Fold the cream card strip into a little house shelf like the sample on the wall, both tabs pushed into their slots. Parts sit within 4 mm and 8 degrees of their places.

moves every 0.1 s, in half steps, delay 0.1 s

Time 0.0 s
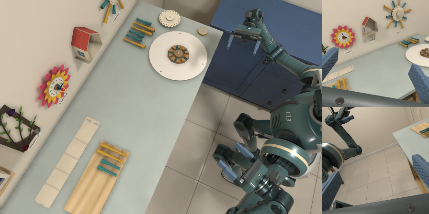C568 R605729418462507408410519539110e676777451 L568702294432507573569542560110e593770237

hold
B501501500
B503505499
B507511497
B511517496
B514521495
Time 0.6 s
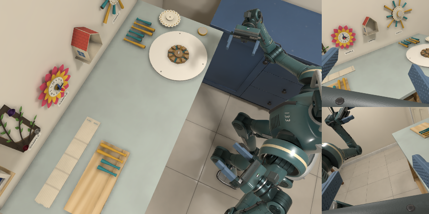C568 R602729417461507408410519539110e672777449 L564702294433507574569542559110e587770235

B516525493
B519529492
B521532492
B522534492
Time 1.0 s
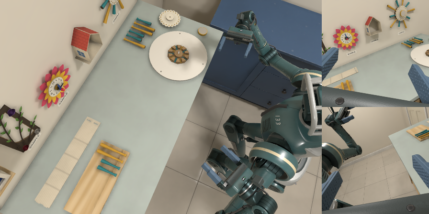C568 R591729413459507409411519541110e661777444 L551702291434507575570542558110e572770232

B523536491
B523536491
B524536490
B523534491
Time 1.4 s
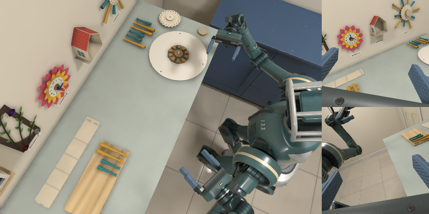C568 R575729408457508410412519544110e646777437 L532702287436507577572542556110e551770228

B521532492
B519530492
B518527493
B515523494
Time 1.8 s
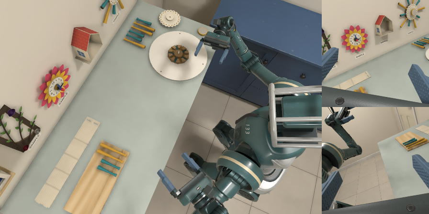C568 R562729405455508411413519546110e634777432 L515702285438507578573542554110e534770225

B512519495
B509514496
B506509498
hold
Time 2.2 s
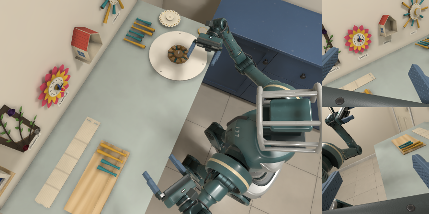C568 R554729403454508412414519547110e628777430 L506702284439507579574541553110e526770224

hold
hold
hold
hold
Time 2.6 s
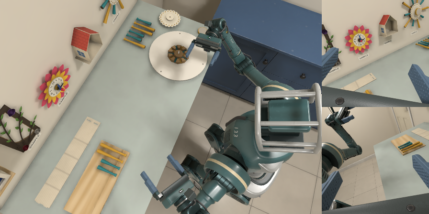C568 R554729403454507412414519547110e628777430 L506702284439507579574542553110e526770224

hold
L482510505500502493500
L459524511501502484500
L429544519503504471500
L410560526506504463500
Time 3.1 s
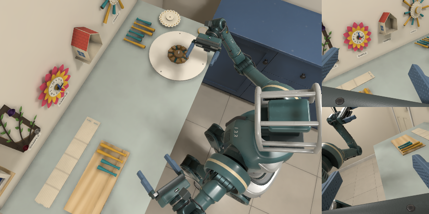C568 R554729403453507412414519547110e628777430 L500706286441512580578535552110e527773224

L397572526507502461500
L391580528507502461500
L391582528509500462500
L391582528510496464500
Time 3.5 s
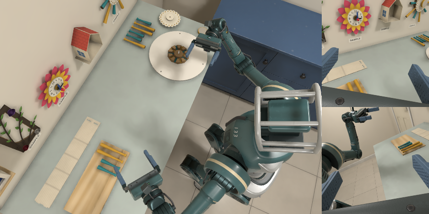C568 R554729403453508412414519547110e628777430 L477722292449524582586508551110e529777225

L389582528511492466500
L389580528513490467500
L389580528514488469500
L389580528515486471500
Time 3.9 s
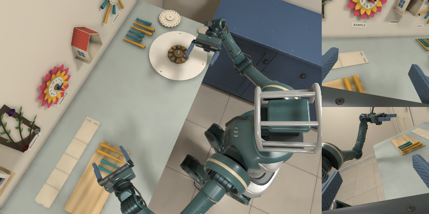C568 R554729403453508412414519547110e628777430 L453740298451530582581481555110e527774226

L393580526515482471500
L392582523511480469500
L392586520503478471500
L395586515495476472497
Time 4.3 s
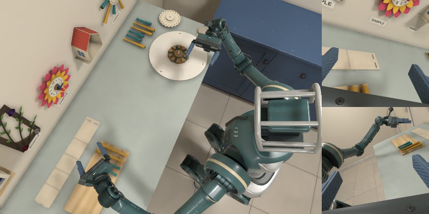C568 R554729403453508412414519547110e628777430 L430759303448535578567459562110e518769231

L403586514481474475500
L412584515466476479500
L433570513459482486500
L452554506456486494500
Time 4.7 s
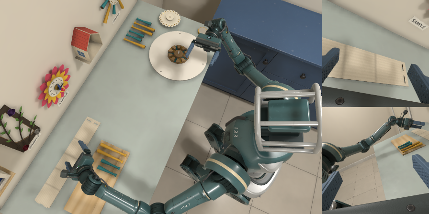C568 R554729403453508412414519547110e628777430 L410778307445556561548462579107e507765247

L467538499457490499500
L477528499460494502500
L484522499466496503500
L489516498473496504500
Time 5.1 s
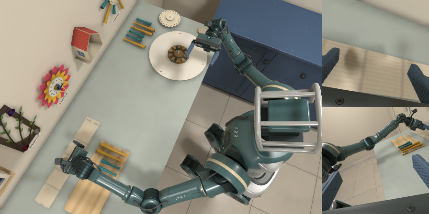C568 R554729403453508412414519547110e628777430 L404786308442572538543488589107e502762257

L492508497482498502500
L496504499489500502500
L498502499494500501500
hold
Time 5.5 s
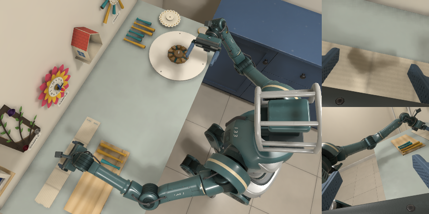C568 R554729403454507412414519547110e628777430 L403788307440575528543500590107e502761259

hold
L503514507500504500500
L505528513500506500500
L505530511500506500500
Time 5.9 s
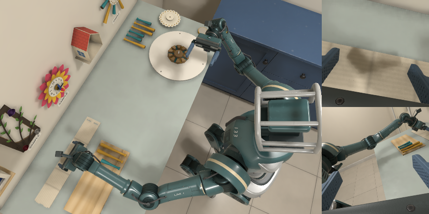C568 R554729403454507412414519547110e628777430 L403789308441575528543500590107e502762260

L502522504
L500522500
L501520503
L504520515
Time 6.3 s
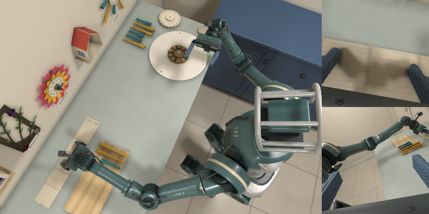C568 R554729403454507412414519547110e628777430 L403794309441575531546500589107e502764259

L509520533
L519520561
L524520582
L529520592
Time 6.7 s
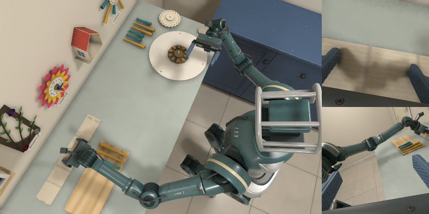C568 R554729403454507412414519547110e628777430 L406794317440574531545500589107e502765263

L533520593
L538520596498502496500e500518553
L541520596
L540520593
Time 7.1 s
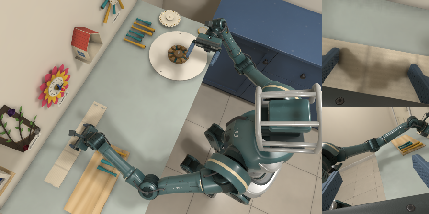C568 R555729403453507412414519547110e628777430 L412794334440574531546500589107e502767271

L542520591
L545520594
L546520592498502496500
L547520590
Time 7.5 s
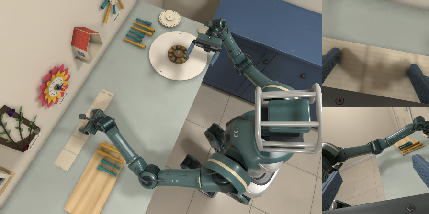C568 R554729403454507412414519547110e628777430 L421794355440574531546500589107e502768284

L548520589498502496500
L551520588498504496500
L553520589e510490556
L554520588e509480554
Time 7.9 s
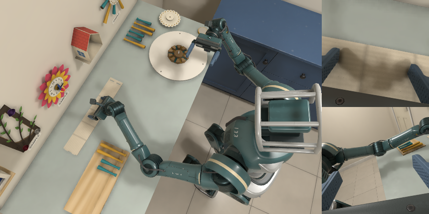C568 R554729403454508412414519547110e628777430 L431794374441574532547500588107e504767296

L553520585498504496500e512480554
L557520583e515482556
L561520581e518484556
L563520577e519482554
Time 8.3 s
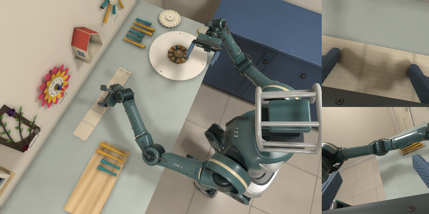C568 R554729403454508412414519547110e628777430 L443794391442575533549500587107e506762308

L560520568498496496500e523482555
L552520552499494497500e522490546
L539520532498494499500e515494532
L523520516498496496500
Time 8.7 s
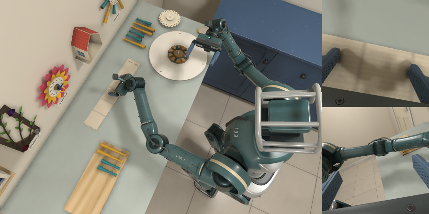C568 R554729403454507412414519547110e628777430 L453794403441574531546500589107e509759315

hold
L507520505
hold
L508520503498500496500
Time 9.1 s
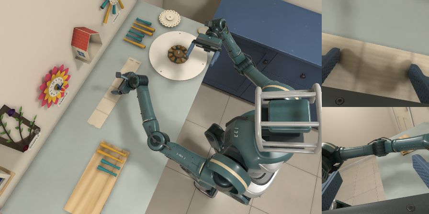C568 R554729403454508412414519547110e628777430 L455794405440574530544500590107e510758317

L518520505498494496500e504498508
L533520505498486496500e505490513
L545520502498478496500e508488517
L548520494498472496500e511492520
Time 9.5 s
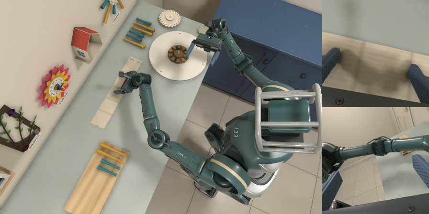C568 R554729403453508412414519547110e628777430 L460794405437574524535500594107e511756319

L546520486499468494500e512498518
L545520480499466494500e511494520
L545520477499466494500e510494514
L544522472499466494500e508498513
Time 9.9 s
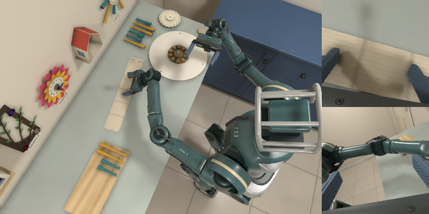C568 R554729403453507412414519547110e628777430 L469794402433574509513500599107e513753322

L549522463500464493500e504498505
L555522455501464488500e498498496
L560522444502468487500e485492480
L562522431503474485500e473494462
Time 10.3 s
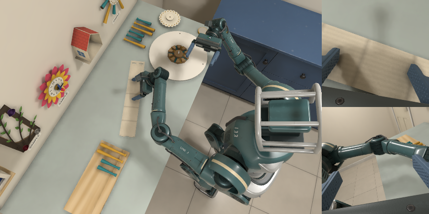C568 R554729403453507412414519547110e628777430 L478794395434575495492500600106e513752323

L561524421502482482500e464492446
L556524417504490483500e459482433
L548524412503496485500e460486427
L542524410503502485500e463498416
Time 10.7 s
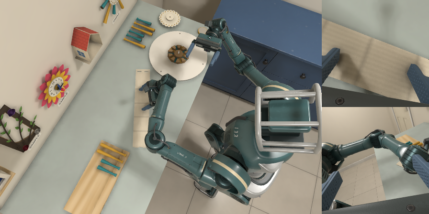C568 R555729403453507412414519547110e628777430 L490794380441580490484500599106e506747314

L536524406502508487500e466494411
L530524407501512488500e470484406
L525524403501516488500
L522526404501516491500
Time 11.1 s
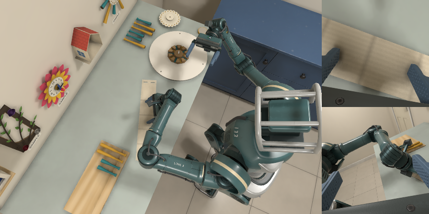C568 R555729403453507412414519547110e628777430 L498794359446584496494500600106e498742292

L521526403500518493500
L519526401500520493500
L514526405498520492500
L511526413500518493500
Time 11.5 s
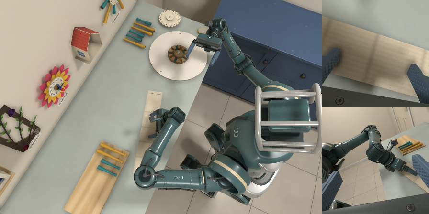C568 R555729403453507412414519547110e628777430 L502794341448585505509500600107e497742271

L508526428499514494500
L505522447499510494500
L503506468
L500482483
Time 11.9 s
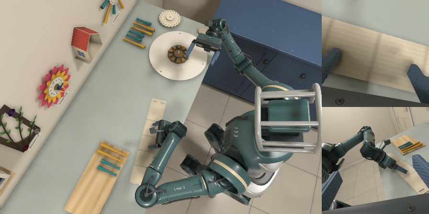C568 R554729403454507412414519547110e628778430 L503794331450586509517500598107e499742258

L499446494e502470489
L500420500e501458496
L500428500
L500450500
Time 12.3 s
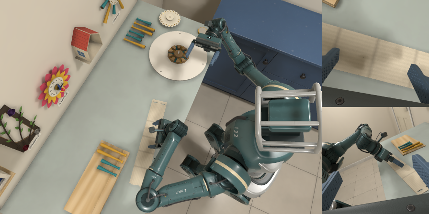C568 R554729403454507412414519547110e628777429 L503780330451587509517500599107e500736256

L500472500
hold
hold
hold
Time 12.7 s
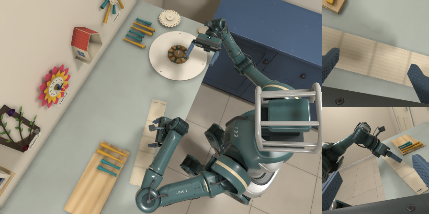C568 R554729403454507412414519547110e628777430 L503776330451587509517500599107e500734257

hold
B500499501
B498497508
B494493522
B490488538
B487483551
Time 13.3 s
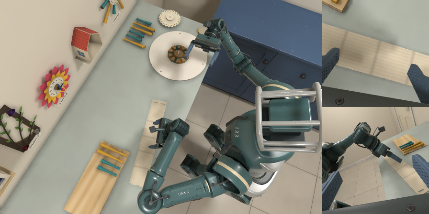C568 R553729401457508410412519543110e624777430 L505777326451587506513500599107e507734250

B485479561
B484477568
B483477571
B483477569
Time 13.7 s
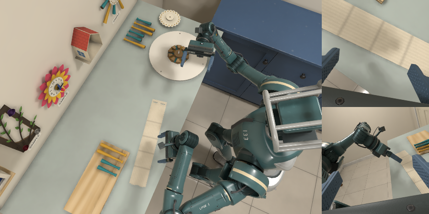C568 R548729389475507403405519526110e612777432 L515777306450587497494500600107e533734232

B485479563
B487482554
B490487541
B493491527
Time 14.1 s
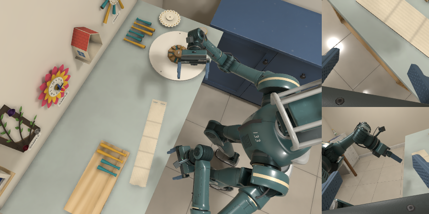C568 R546729379492507401402519510110e604777432 L527776292451587489477500597107e553734223

B497496512
hold
hold
hold
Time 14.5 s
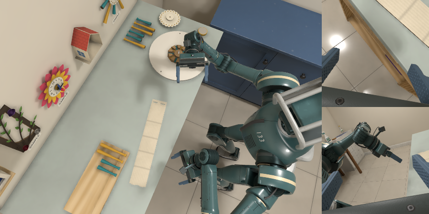C568 R546729376496507400402519505110e601777431 L531777288452587486472500596107e560734220

hold
R493508493501500496500 L493502503506484495500
R481516485502500489500 L488504504515464486500
R468528473504500483500 L487508505524446475500
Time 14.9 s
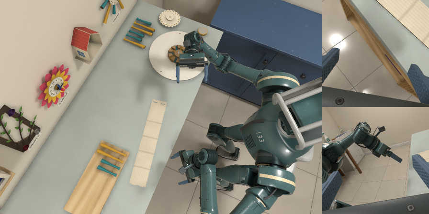C568 R545729375496508400402520505110e601777431 L531777288454588486468499595107e559734221

R459538465506500477500 L485508507532434464500
R454546461508500474500 L489506509537434453500
R452550460510502475500 L493504514543440447500
R453552458511504476500 L495502518554450445500
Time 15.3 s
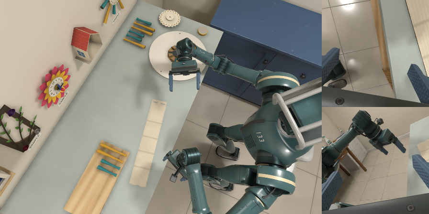C568 R537737368498512401407535506110e596776428 L528778289485599492428495570107e558736223

R452554457512506479500 L491500523563458446500
R451554459514506483500 L487498530570464451500
R452556460517506485500 L485496536575466457491e530532470
R454558461520506489500 L479492541580468465500e537536467
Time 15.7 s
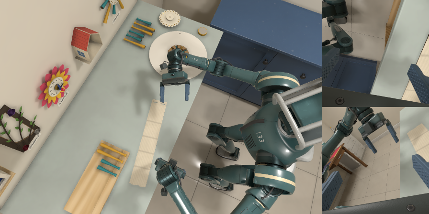C568 R526749359498521402414549512110e591775423 L526778295520591537409504541107e562743217

R454558461522508493496 L473488542582466472486e536540472
R454560461524506497500 L466486542583462477500e537542474
R456560462525504503500 L461482539583456482490
R459558465526504508500 L458480527575448486500
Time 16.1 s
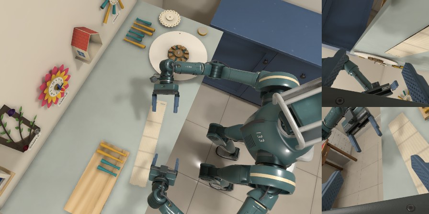C568 R515763349496539408418551525106e584770415 L519776304517539590401508515084e572753210

R463556470527502514496 L457480514569440484490
R471546475523498516500 L461484500554438481500
R479538481519496515500 L467490487541442479500
R483532486517498514500 L474492482532446478491
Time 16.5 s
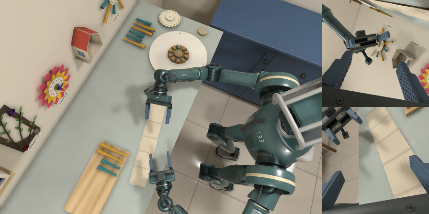C568 R508774343491554416413537533102e580768410 L509772306476496597405521477069e582761206

R487524487513496513500 L484496477526452476500
R491520492511496512500 L494496477521460476500
R491518492509496511497 L497496476519462476500
R494518491509494511496 L498494472520464478491
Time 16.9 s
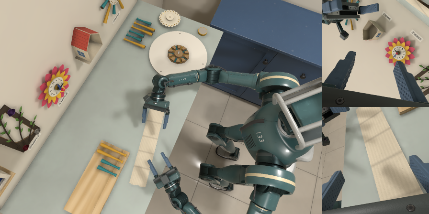C568 R505780340488561422409525533102e579767408 L506771301443487581423543453060e593772205

R493518493509494511500 L500494464525464478500
R495516494509494511500 L502494458529462476500
R495516494509494511500 L501496452531460475491e590638620
R495516494509494511500 L499496451539456476500e578620645
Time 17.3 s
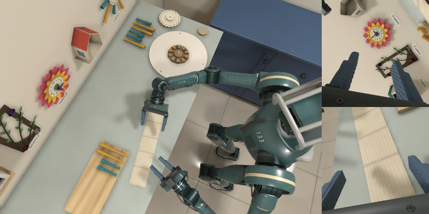C568 R504783339486565425406515530098e579767406 L507770293421486560447565445047e612800222

R496516495508492513497 L499498451547452474500e562598661
R498514496508494510500 L500500461541460479500e537560630
R498508499504496505500 L499500480522480489500e514522558
Le498500499
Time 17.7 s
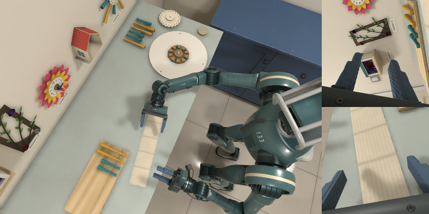C568 R503787338485568428404506526095e579767405 L507770284405488529475586455042e620814246

R498500499501500503500 L498500499509494497497e499504512
R499506497504498505500 L498500492531478487500
R499510497505494506500 L497500486544468482500
R499508497504494505500 L498502489537474484500e501514629
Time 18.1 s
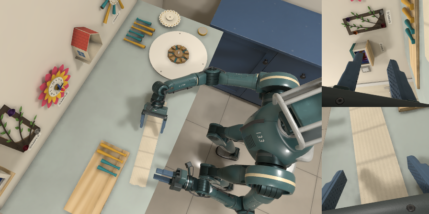C568 R503787337484569429403503525095e578767405 L507770282402491517486593467039e621817264

R498504499502498504500 L497502493524484490500e495502567
R498502499 L499502497511494495500
hold
hold
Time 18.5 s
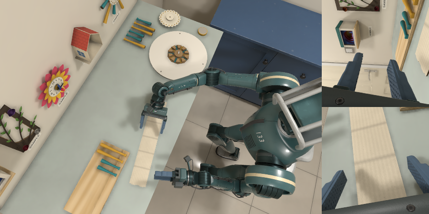C568 R503788337483569430403500523095e578767405 L507771281400496506495598480039e621818272

hold
R503516499500498500500
R503532499
R503532499
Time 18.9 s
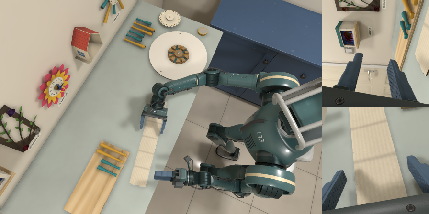C568 R503792337484570430402500522095e579769405 L507771281400496506495598480039e621818272

R500522500
hold
R500504500
hold
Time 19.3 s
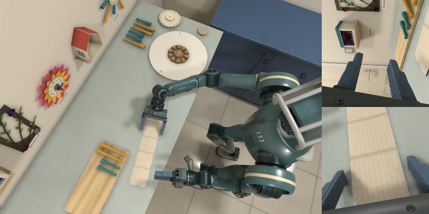C568 R503794337484569430403500522095e579770405 L507771281400496506495598480039e621818272

R500502500500500500480
hold
hold
hold
hold
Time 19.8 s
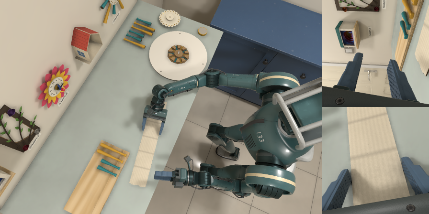C568 R503794337484569430402500522079e579770405 L507771281400496506495598480039e621818272

hold
R500496500499500502500
R499486502493500503500
R501472503485500504500
R502462504477500506500
R501462506477500506500
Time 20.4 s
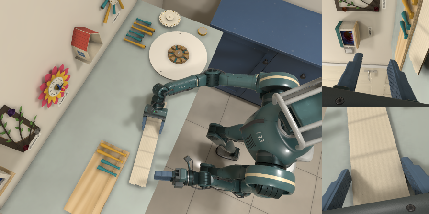C568 R503790337483563425402500522079e581772407 L507771281400496506495598480039e621818272

R501468506481498504500
R501478503486498503500
R501490503
hold
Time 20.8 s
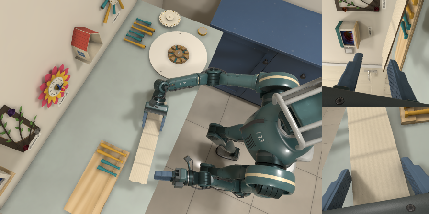C568 R504784338482553417402500522079e582773408 L507771281400496506495598480039e621818272

hold
hold
L487510508
L473520515500498500497
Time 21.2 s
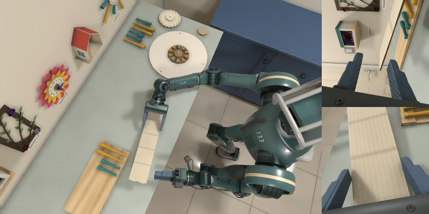C568 R504784338482553417402500522079e582773408 L506771281400496506495598480039e621818272

L460522519e475500512
L455518520498500499494
L458512515
R500498500 L466506511
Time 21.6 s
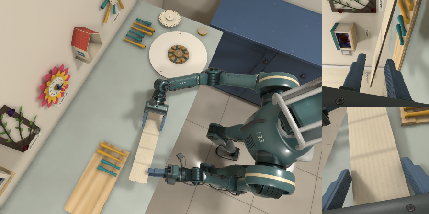C568 R504784338482553417402500522079e582773408 L497776286400497506496598479030e614817276

L479502505
hold
L500500500
L500500500499500502470
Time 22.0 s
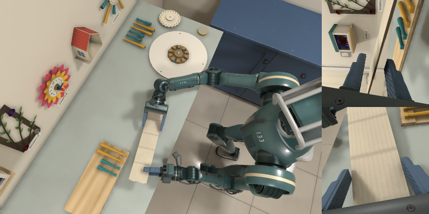C568 R504784338482553417402500522079e582773408 L494776286400497506496598480030e612817276

hold
hold
hold
hold
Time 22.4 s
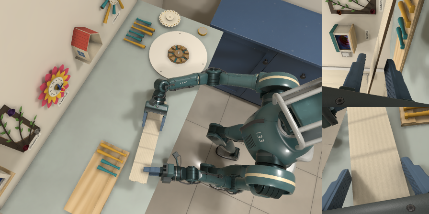C568 R504784338482553417402500522079e582773408 L494776286400496506495598479028e612817276

hold
hold
hold
hold
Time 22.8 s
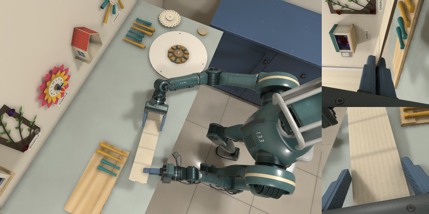C568 R504784338481553417402500522079e582773408 L494776286400496506495598479002e612817276

R500500500498500499500
R500500500498500499514 L500500500500500500500
hold
hold
hold
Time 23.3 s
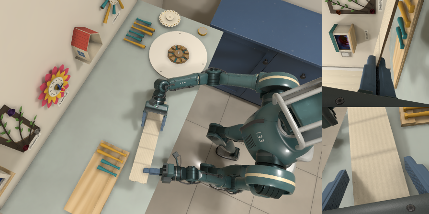C568 R504784338481552417402500522093e582773408 L494776286400496506495598479002e612817276

R501500503
R505494521
R509490543499500502500
R515492563e521510534 L502500501
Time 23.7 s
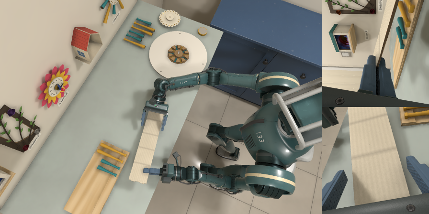C568 R504783342481552417402500522093e584773411 L494776286400496506495598479002e612817276

R517496575498500499462
R518504580
R518508580500500500500
R519518578
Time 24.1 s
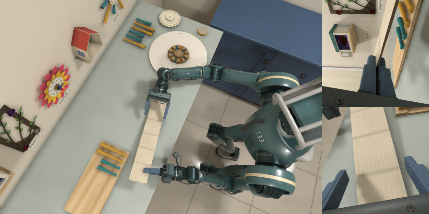C568 R507783356481551416402500522083e588775418 L494776286400496506495598479002e612817276

R517526575
R512534557 L501496503494500501500
R508536534 L501494506486500503500
R503530517 L501488506479500505500
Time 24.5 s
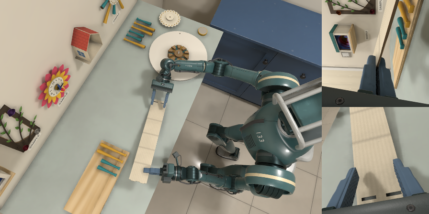C568 R511788371481551416402500522055e594776424 L494776287400496506495597477002e612817276

R501524506 L503486509474500506500
R500524500 L504484512468500507500
R500526500 L503482514467500509500
R500522500 L500484510470500509500
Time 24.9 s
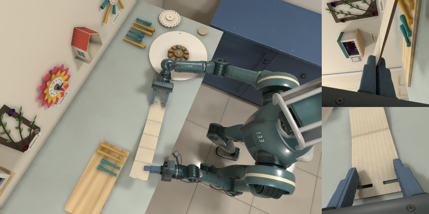C568 R512793373481551416402500522055e595778425 L495773289400494506491591459002e611817273

R501522498 L500488507476500507500
L499492504
R500522500
L499498502499500502500
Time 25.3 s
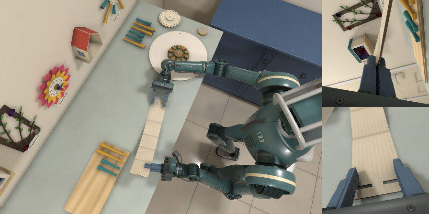C568 R511793373481550415402500522055e595779424 L495770290401491508488582444002e609817270

hold
hold
L497502501501500503500
hold
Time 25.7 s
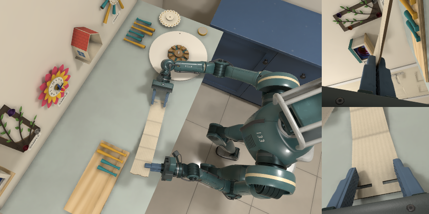C568 R511793373481550415402500522055e595779424 L495770290401491508488582444002e609817270

L499498504497500505505
L502492508489500505500
L503486517480500508500e490498483
L505480525472500510500e485496480
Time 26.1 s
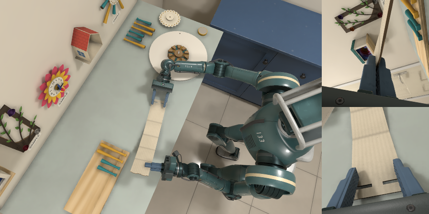C568 R511793373481550415402500522055e595779424 L496769292401489509486576437002e608817267

L506478531466500511500e482494483
L505478535463500511500e480494486
L507478536463500511500e479494485
L507476536463500511500e476494486
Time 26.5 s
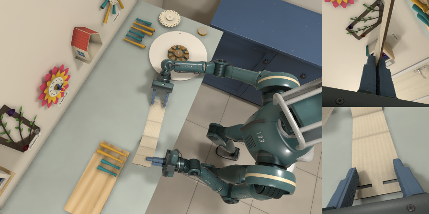C568 R511793373481550415402500522055e595779424 L497764298402486512482559421002e605816264

L507480539463500511500e476492489
L507482543463500511500e475492490
L508484544463500508500e475490490
L508486544463500508500e474490492
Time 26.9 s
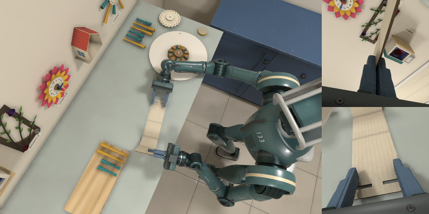C568 R511793373481550415402500522055e595778424 L499759307403483516479529407002e598814261

L508490544464502510500e472490491
L508494544464502510500e472490491
L508496544463500508500e474490492
L508500542463500508500e474488492
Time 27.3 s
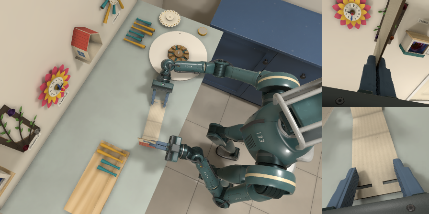C568 R511793373481550415402500522055e595778424 L501757317404482521478500402002e592812259

L507504539464502510500e478488490
L507508536463502508500
L506510533464500510500
L506512531464500510500
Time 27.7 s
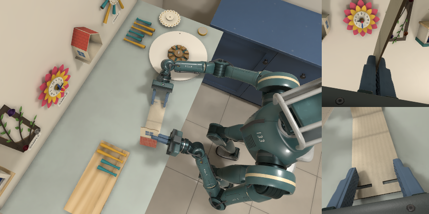C568 R511793373481550415402500522055e595778424 L503758325405483526479472406002e587810257

L505514528464500510500
L505516525463500508500
L503518524463502508500
L504520522463502508500
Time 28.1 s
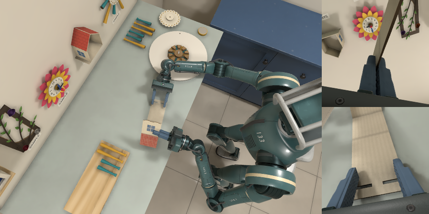C568 R511793373481550415402500522055e595778424 L504761330406485531482445418002e583807255

L503520521463500508500
L503520521463502508500e478482483
L502522518463502508500e478482483
L501524516463502508500e481484485
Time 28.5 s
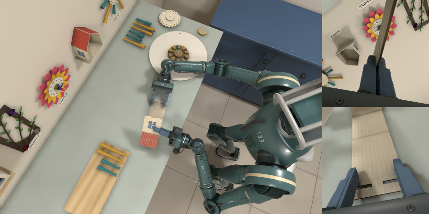C568 R511793373481550415402500522055e595779424 L505765334407489535486424437002e579804251

L501524516463502508500e482484488
L500524514463502508500e482482488
L501524513463502508500e483482489
L500526510463500508500e483482489
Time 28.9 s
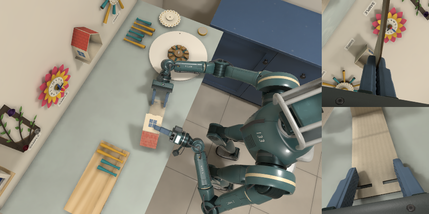C568 R511793373481550415402500522055e595779424 L506770337408493538491408461002e575801249

L502524508463500508500
L499522504462500510500
L499516504462500510500
L499508502463500508500
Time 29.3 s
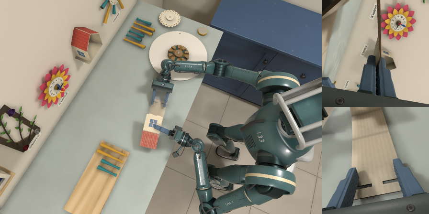C568 R511793373481550415402500522055e595778424 L506774338408498539497401488002e572797247

L497500501463500508500
L497496501462500510500
L497490501462500510500
L497488501463500508500
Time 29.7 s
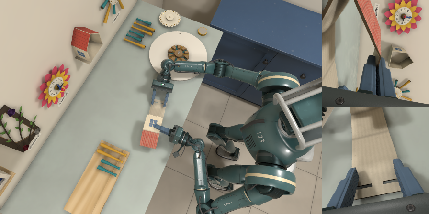C568 R511793373481550415402500522055e595778424 L506773339408503539503401517002e567792246

L499486502464500510500
L498486503463500511500
L499484504462500510500
L499484504462500510500
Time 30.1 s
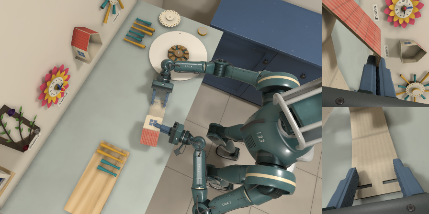C568 R511793373481550415402500522055e595778424 L506770339408508538509410543002e561786246

L500482507463500511500e473468515
L500482510463500511500e472468517
L501484516463500511500e473470525
L503488524463500511500
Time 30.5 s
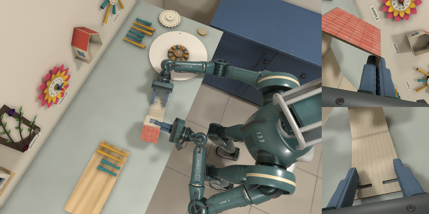C568 R511793373481550415402500522055e595779424 L507766341407513535515427567002e555779250

L505490532463500511500
L506492541463500511500
L508496544463500511500
L509502547462500513500
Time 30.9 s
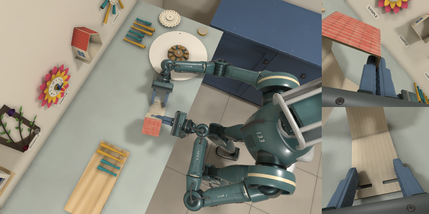C568 R511793373481550415402500522055e595778424 L509765349406516530519449584002e550775260

L509508547462502513500
L509510550463502511500
L509516550463502511500
L509520550463502511500
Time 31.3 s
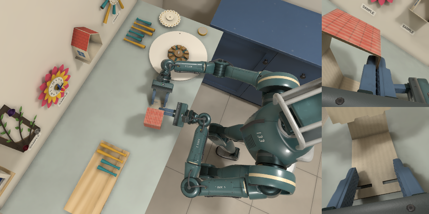C568 R511793373481550415402500522055e595779424 L511767360405517526522477595002e547771273

L510528546463502511500
L507534539463500511500
L506542531464500510500
L503544521466502508500
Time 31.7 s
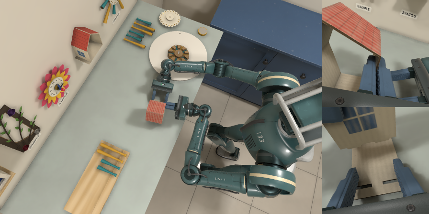C568 R511793373481550415402500522055e595779424 L513773367404517521522502598002e547769282

L502540511471502507500
L499532504478502504500
L499520502488502504500
L499510502494500501500
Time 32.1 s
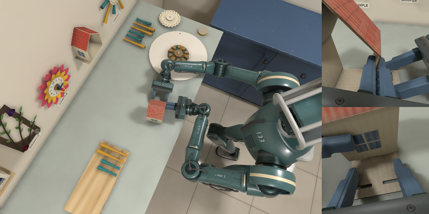C568 R511793373481550415402500522055e595779424 L513780369403516518522522595002e548769286

hold
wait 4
L497504501
hold
hold
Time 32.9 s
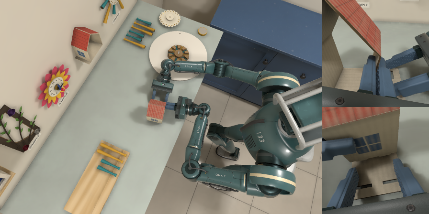C568 R511793373481550415402500522055e595779424 L513781370403516518522523595002e548769287

hold
L497504501
L496508499
L496510499
R500520500 L497510501
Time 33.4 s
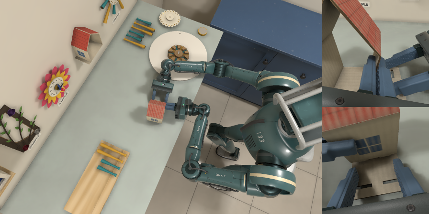C568 R511793373481550415402500522055e595779424 L513781369403516518522523595002e549769286

R500504500 L497510501
R501490506
R505488528497500501500
R511492548491500503500
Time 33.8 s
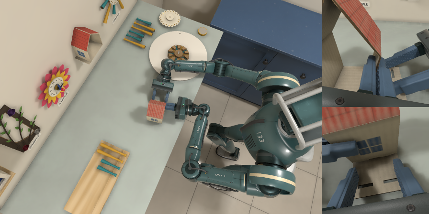C568 R512792375481550415402500522055e596778426 L513782369403516518522523595002e549770286

R508512537
R501520513 L497508501
R498518499 L498504503504502498500
R500510500500500500500 L498500506507502497500
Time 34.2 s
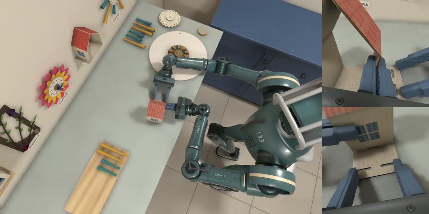C568 R513793380480547414402500522055e598779427 L513781369403516518522522595002e549770286

R500510500 L500498517516500494500
L504496527527500492500
L504500527527500492500
L504504522523500494500
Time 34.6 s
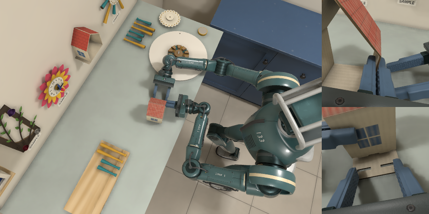C568 R513793380480546413402500522055e598779427 L514781374404516521522506597002e550772289

L503504514513500495500
L499504504
hold
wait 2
L497504501
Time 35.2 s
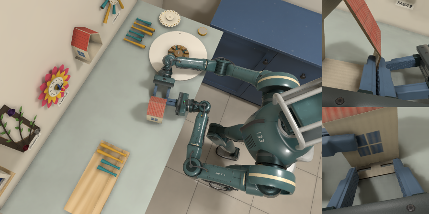C568 R513793380480546413402500522055e598779427 L515781376404517522523499597002e551773290

L499504502
L499504504
L498506506
L500506507
L500506507
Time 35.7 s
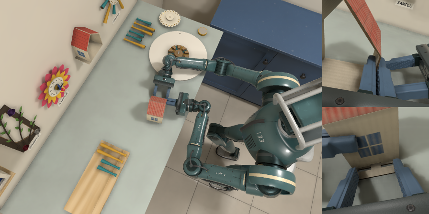C568 R513793380480546413402500522055e598779427 L515781376404517522522500597002e551773291

L500506507501502498500
L500504507
L500504507
L500504510
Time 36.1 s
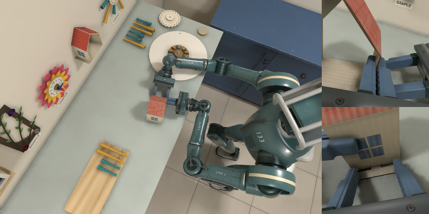C568 R513793380480546413402500522055e598779427 L515781377404517522523499597002e552773291

hold
L499504504
hold
L499506502
L499508502
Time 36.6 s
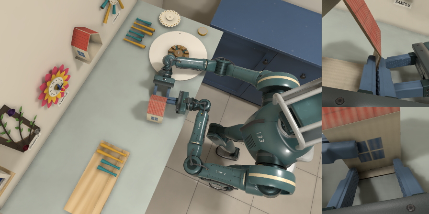C568 R513793380480546413402500522055e598779427 L515782378404517523523499597002e552773292

L498508499
L498506499
hold
hold
L500502500500502500500
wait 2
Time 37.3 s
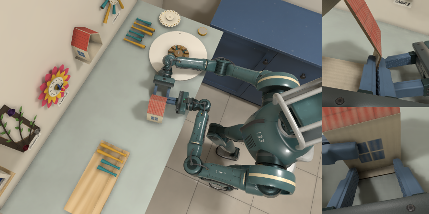C568 R513793380480546413402500522055e598779427 L515782378404517523523500597002e552773292

hold
L500500500
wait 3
L500500500500500500518
hold
hold
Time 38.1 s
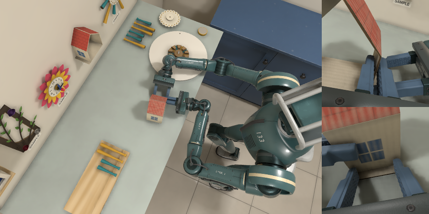C568 R513793380480546413402500522055e598779427 L515782378404517523523500597016e552773292

hold
R500508500 L500502500
R500496500 L512504496501498498500
R501480506 L530504491
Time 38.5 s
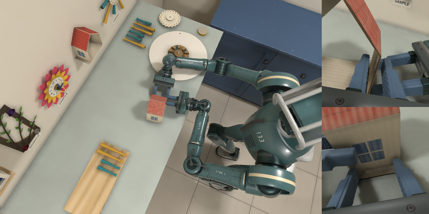C568 R513793380480547414402500522055e598779427 L516782378404517523523500597020e552774292

R505460521508500498500 L554500488501498498500
R509448540514500497515 L572494484501500498515
R512444557518500495500 L583484482500500500500
R515446563519500496533 L584476480500500500536
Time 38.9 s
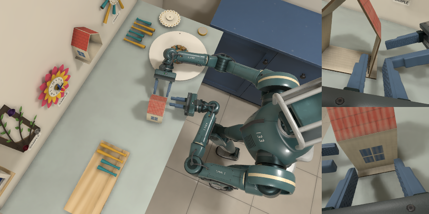C568 R515783388482555418402500522066e597772432 L531781375404518523523499597033e554776293

R514458553517500497500 L569474484
R510472536511500498500 L547478488
R502486518 L523488494
R501498506501500498500 L506496499
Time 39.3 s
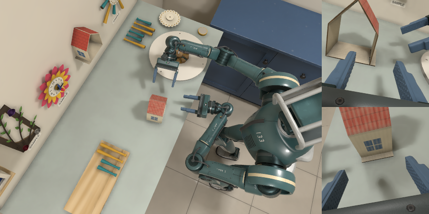C568 R517776397482562423402500522090e598765436 L542776372404518523523499597060e555776296

hold
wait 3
L502500501
hold
hold
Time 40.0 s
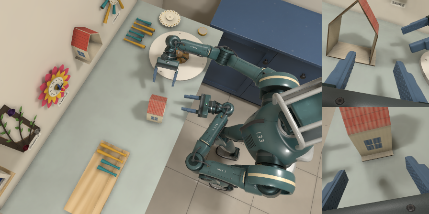C568 R517776397483562423402500522090e598765436 L542776372404518523523499597060e555776296

R500496500500500500490 L500500500
R498478496494500501500
R496456488488500504475
R494438474479500505500
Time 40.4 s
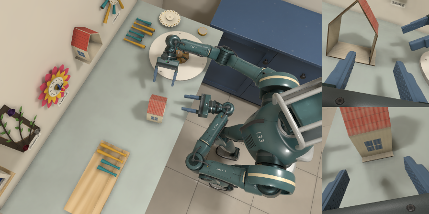C568 R517773396482560422402500522077e597764435 L542776372404518523523499597060e555776296

R491426460474500506478
R488428446471500507500
R486436435468500507484
R484450428467500506500
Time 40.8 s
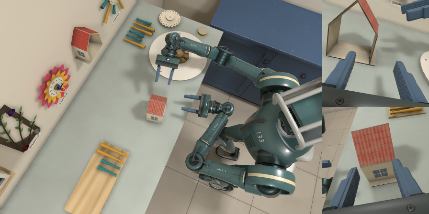C568 R515758386480542412403500522046e594765432 L542776372404518523523499597060e555776296

R482464427468500507500
R484476428467500509500
R485488434468500507500
R487500445471500507500
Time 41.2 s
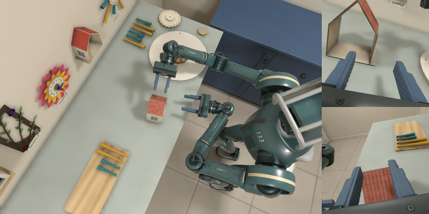C568 R511751373478522405402500522040e591770426 L542776372404518523523499597060e555776296

R489510452475500505500
R492520466486500503500
R494526477
R497524491
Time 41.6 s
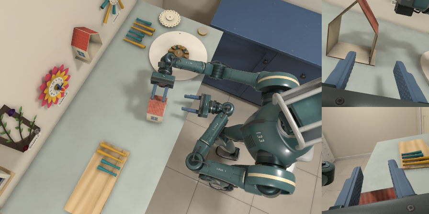C568 R509753362478504403402500522040e591778418 L542776372404518523523499597060e555776296

R499522497
R500516500
R500512500
R500508500
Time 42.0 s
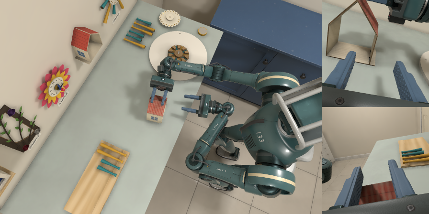C568 R509758361478504403403500522040e591780418 L542776372404518523523499597060e555776296

R500506500500500500500
hold
hold
R500492500 L500500500500500500495
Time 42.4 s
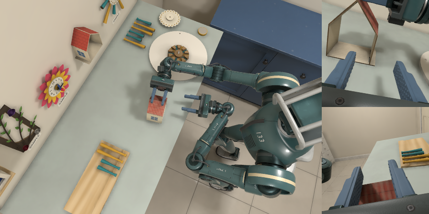C568 R509758361478503403403500522040e591780418 L542776372404518523523499597060e555776296

R502478504
R506470523 L500500500500500500495
R512476547503500499515
R515492571512500496500 L500500500500500500495
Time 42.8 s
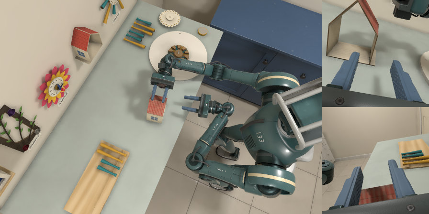C568 R510753366478504403403500522042e592777421 L542776372404518523523499597050e555776296

R518512583523500494500
R518538583529500493500 L500500500500500500495
R515562571531500494500
R511580548529500493500e515500517 L500500500500498500495
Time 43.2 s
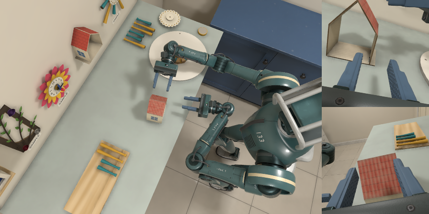C568 R514760383478524405403500522055e596772430 L542776372404518523523499597040e555776296

R506594526529500493500
R501600503526500494500 L500500500500500500500
R496594488523500494500 L496500502
R495578479517500497500 L479508505
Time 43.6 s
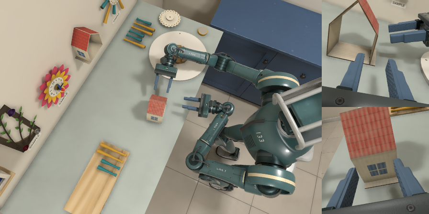C568 R514781385480543412403500522055e598775430 L542776372404518522522499597035e555776297

R495556479510500500500 L457518509
R496546481 L438526513
R496540485 L427526515
R497532491 L423520517
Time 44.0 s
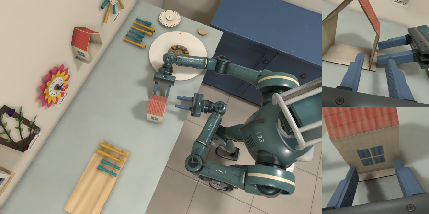C568 R513791381480547414403499522055e598778428 L529781375404518522522499598035e554776293

R499524497 L423512517
R500512500 L439504514
R502512501501500498500 L457500509
L477500506
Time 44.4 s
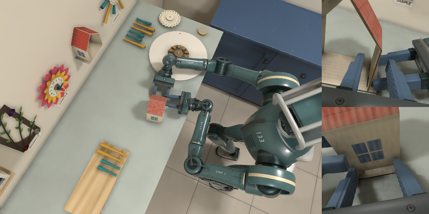C568 R513793380480546413403500522055e598779427 L516782378404518522522499598035e552774292

hold
hold
L500500500500500500495
hold
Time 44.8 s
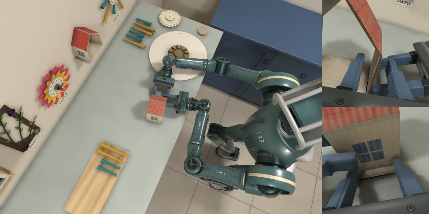C568 R513793380480546413403500522055e598779427 L515782378404518522522499598031e552774292

L500502500500500500495
hold
L499502502500500500495
L499500502
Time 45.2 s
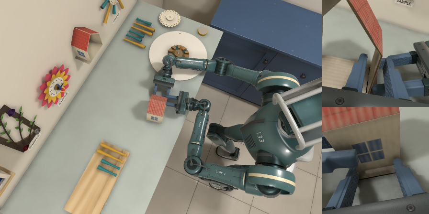C568 R513793380480546413403500522055e598779427 L515782378404518522522499598021e552774292

L500500500500500500495
L500500500
L499500502500500500495
hold
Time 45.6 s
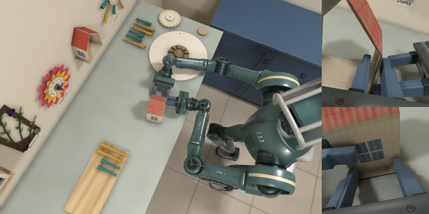C568 R513793380480546413403500522055e598779427 L515782378404517522522499598011e552774292

L500500500500500500497
L498502499
L498502499500500500497
hold
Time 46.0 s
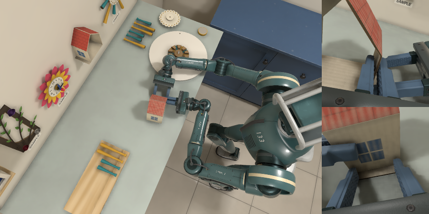C568 R513793380480546413403500522055e598779427 L515782378404517522522499597003e552774292

hold
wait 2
L500496500
L500490500
L498488499
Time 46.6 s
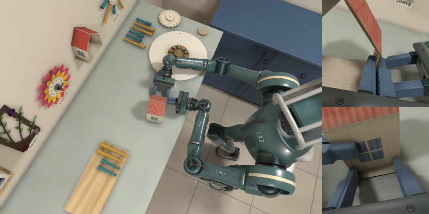C568 R513793380480546413403500522055e598779427 L515781378404517522522499597002e552774292

L498490496
L497496491
L496502488
L497508491
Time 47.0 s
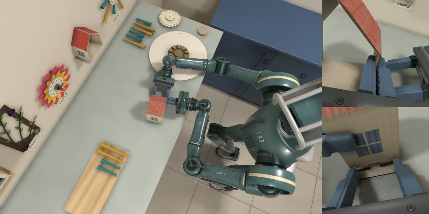C568 R513793380480546413403500522055e598779427 L515780376404517522522499597002e551773290

L498512496
L500512500
L500510500
hold
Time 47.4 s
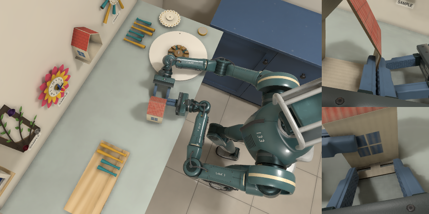C568 R513793380480546413403500522055e598779427 L515781376404517522522499597002e552774290

hold
R500500500
R501488503
R503470517
R506452531500500500495 L500506500
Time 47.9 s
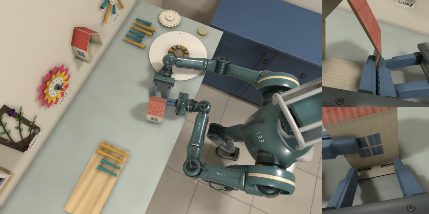C568 R514790382480547414403500522055e598778428 L515782376404517522522499597002e552774290

R507432529492500502500
R505414521485500504495
R501406503482500505495
R496404488481500504500
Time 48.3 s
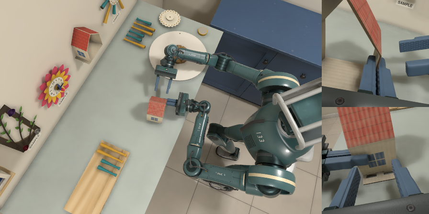C568 R514773386479539410403500523045e597773431 L515782376404517522522499597002e552774290

R493410468478498504495
R488418453478500504500
R485430437477500506500
R483444425477500506500
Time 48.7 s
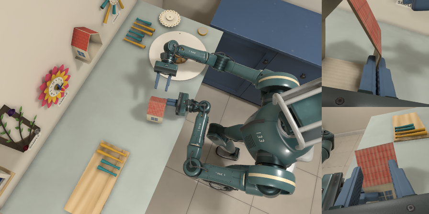C568 R512755376478523405403500522040e593771428 L515782376404517522522499597002e552774290

R480468416477500506500
R480490416477500506500
R484514438485500504500e491532457
R490528464494500501500e498524472
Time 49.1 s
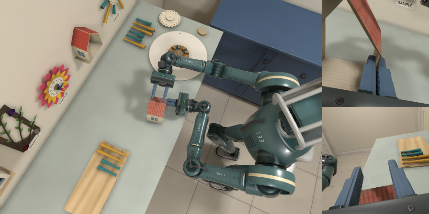C568 R509752360478507403402499522040e589776418 L515782376404517522522499597002e552774290

R496530485
R498526496
R500520500
R500518500
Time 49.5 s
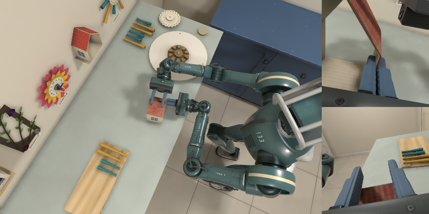C568 R508757358478507403403500522040e590779416 L515782376404517522522499597002e552774290

R500518500
R501522503
hold
hold
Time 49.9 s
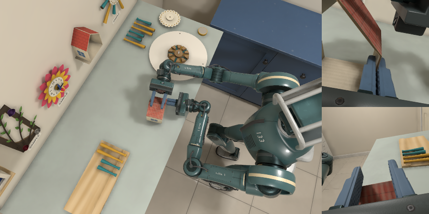C568 R508759357478506403402499522040e590780416 L515781376404517522522499597002e552774290

hold
hold
R499512502
R498514499
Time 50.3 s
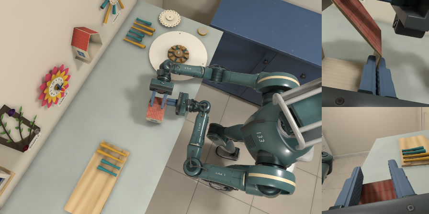C568 R508759357478506403402499522040e590780416 L515782376404517522522499597002e552774290

R498512499
hold
R500498507
R500486510
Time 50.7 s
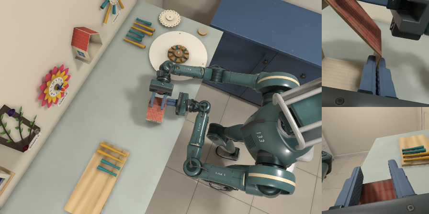C568 R508760356478506403402500522040e590781415 L515782376404517522522499597002e552774290

R501474513
R502470511
R503480507
R501494503
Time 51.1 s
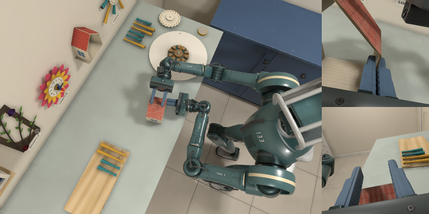C568 R508755359478507403402500522040e590778417 L515782376404517522522499597002e552774290

hold
hold
R504496522
R511492548
R515494571507500497500 L500506500498500499500
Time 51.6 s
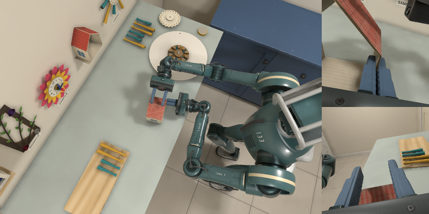C568 R509754362478507403403500522040e591777420 L515782376404517522522499597002e552774290

R516506579515500496515
R518522583519500496500
R517538577519500496500
R514556568521500495500
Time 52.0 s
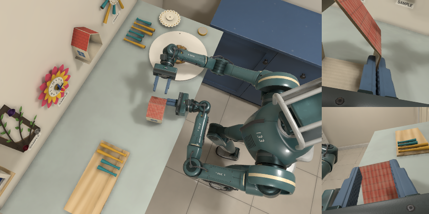C568 R513757379478518404403500522053e595773428 L515782376404517522522499597002e552774290

R512570554523500494500
R507582536523500494500
R503590517522500496500
R497592493521500495500
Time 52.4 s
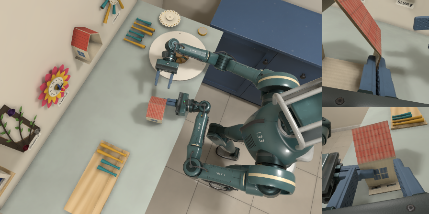C568 R515772389479535409403500522055e599774432 L515782376404517522522499597002e552774290

R494582477521500495500
R491562467515500496500
R491540467508500498500
R493530471
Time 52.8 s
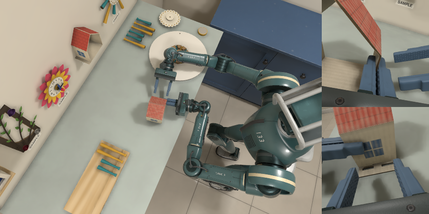C568 R514788384480546414402500522055e598777429 L515782376404517522522499597002e552774290

R495528479
R496526488
R498522496
R500512500
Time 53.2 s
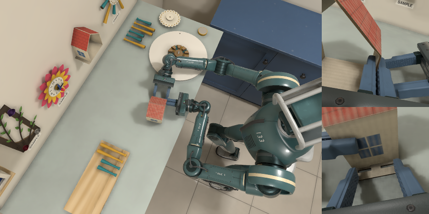C568 R513793380480547414402500522055e598779427 L515781376404517522522499597002e552774290

hold
hold
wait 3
L499506502
L499504504
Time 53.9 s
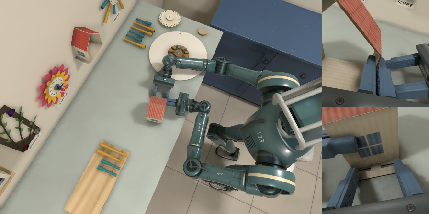C568 R513793380480546413402500522055e598779427 L515781376404517522522499597002e552774290

L501504506
L500504507
L500504507
L500504507
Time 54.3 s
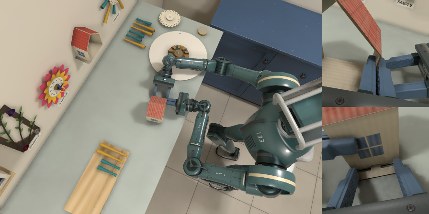C568 R513793380480546413402500522055e598779427 L515781377404517522522500598002e552774291

L500504507
L500504507
L500504507
L500506507
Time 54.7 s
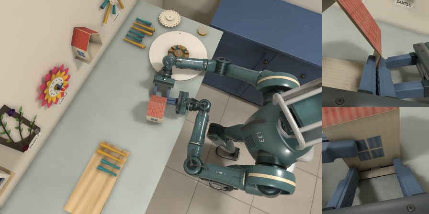C568 R513793380480546413402500522055e598779427 L515782378404517522522500597002e552774292

L501504506
hold
L499504502
L499508502
L498508499
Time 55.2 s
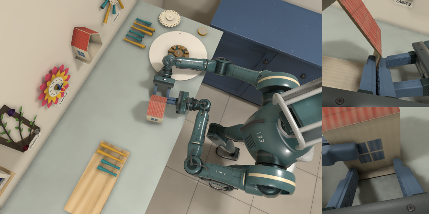C568 R513793380480546413402500522055e598779427 L515782378404517522522500597002e552774292

hold
L498506499
hold
hold
L497502501500500500500
hold
hold
hold
L499502502500500500500
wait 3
L499502502500500500518
hold
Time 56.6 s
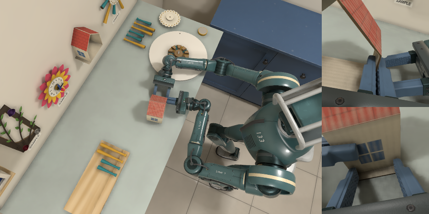C568 R513793380480546413402500522055e598779427 L515782378404517522522500598002e552774293

hold
L498500499
hold
hold
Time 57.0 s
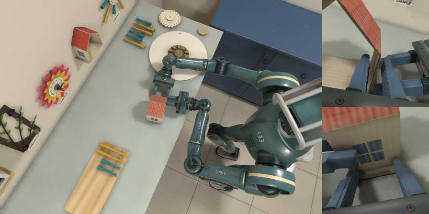C568 R513793380480546413402500522055e598779427 L515782378404517522522501597020e552774293

R499508502 L503500499
R499496502 L515502496501500498500
R501480506504500498500 L532504493
R507460522508500498500 L552502487
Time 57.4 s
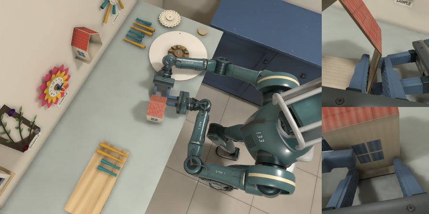C568 R513793380481547414402500522055e597778428 L517783378404518522522500597020e553775292

R511448541514500497515 L572496484502500501515
R514444558517500497500 L584484480
R515446563519500496529 L584476480500500500535
R513456555517500497500 L569476484
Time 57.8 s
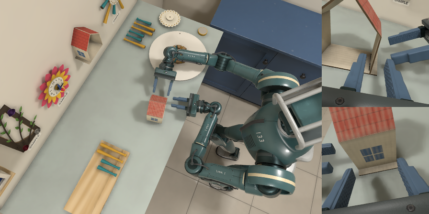C568 R515783388481554418402500522070e598772432 L531781374404517522523499597034e554777293

R508472537511500498500 L547478488
R505488518 L522488496
R501496506 L506496499
L500500500
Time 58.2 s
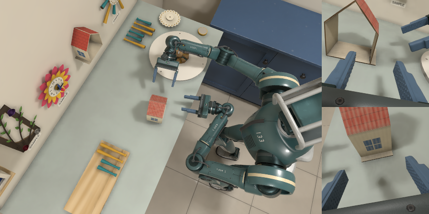C568 R517776397482562423403500522090e598765436 L542777372404517522523499597060e555778296

hold
hold
hold
hold
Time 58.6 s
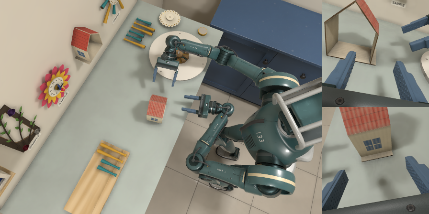C568 R517776397482562423403500522090e598765436 L542777372404517522522499597060e556778296

hold
hold
hold
hold
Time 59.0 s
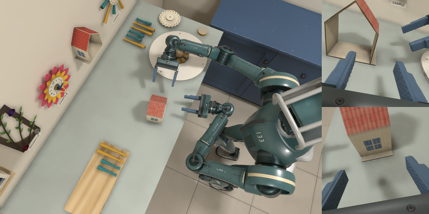C568 R517776397482562423403500522090e598765436 L542777372404517522522499597060e556778296

done
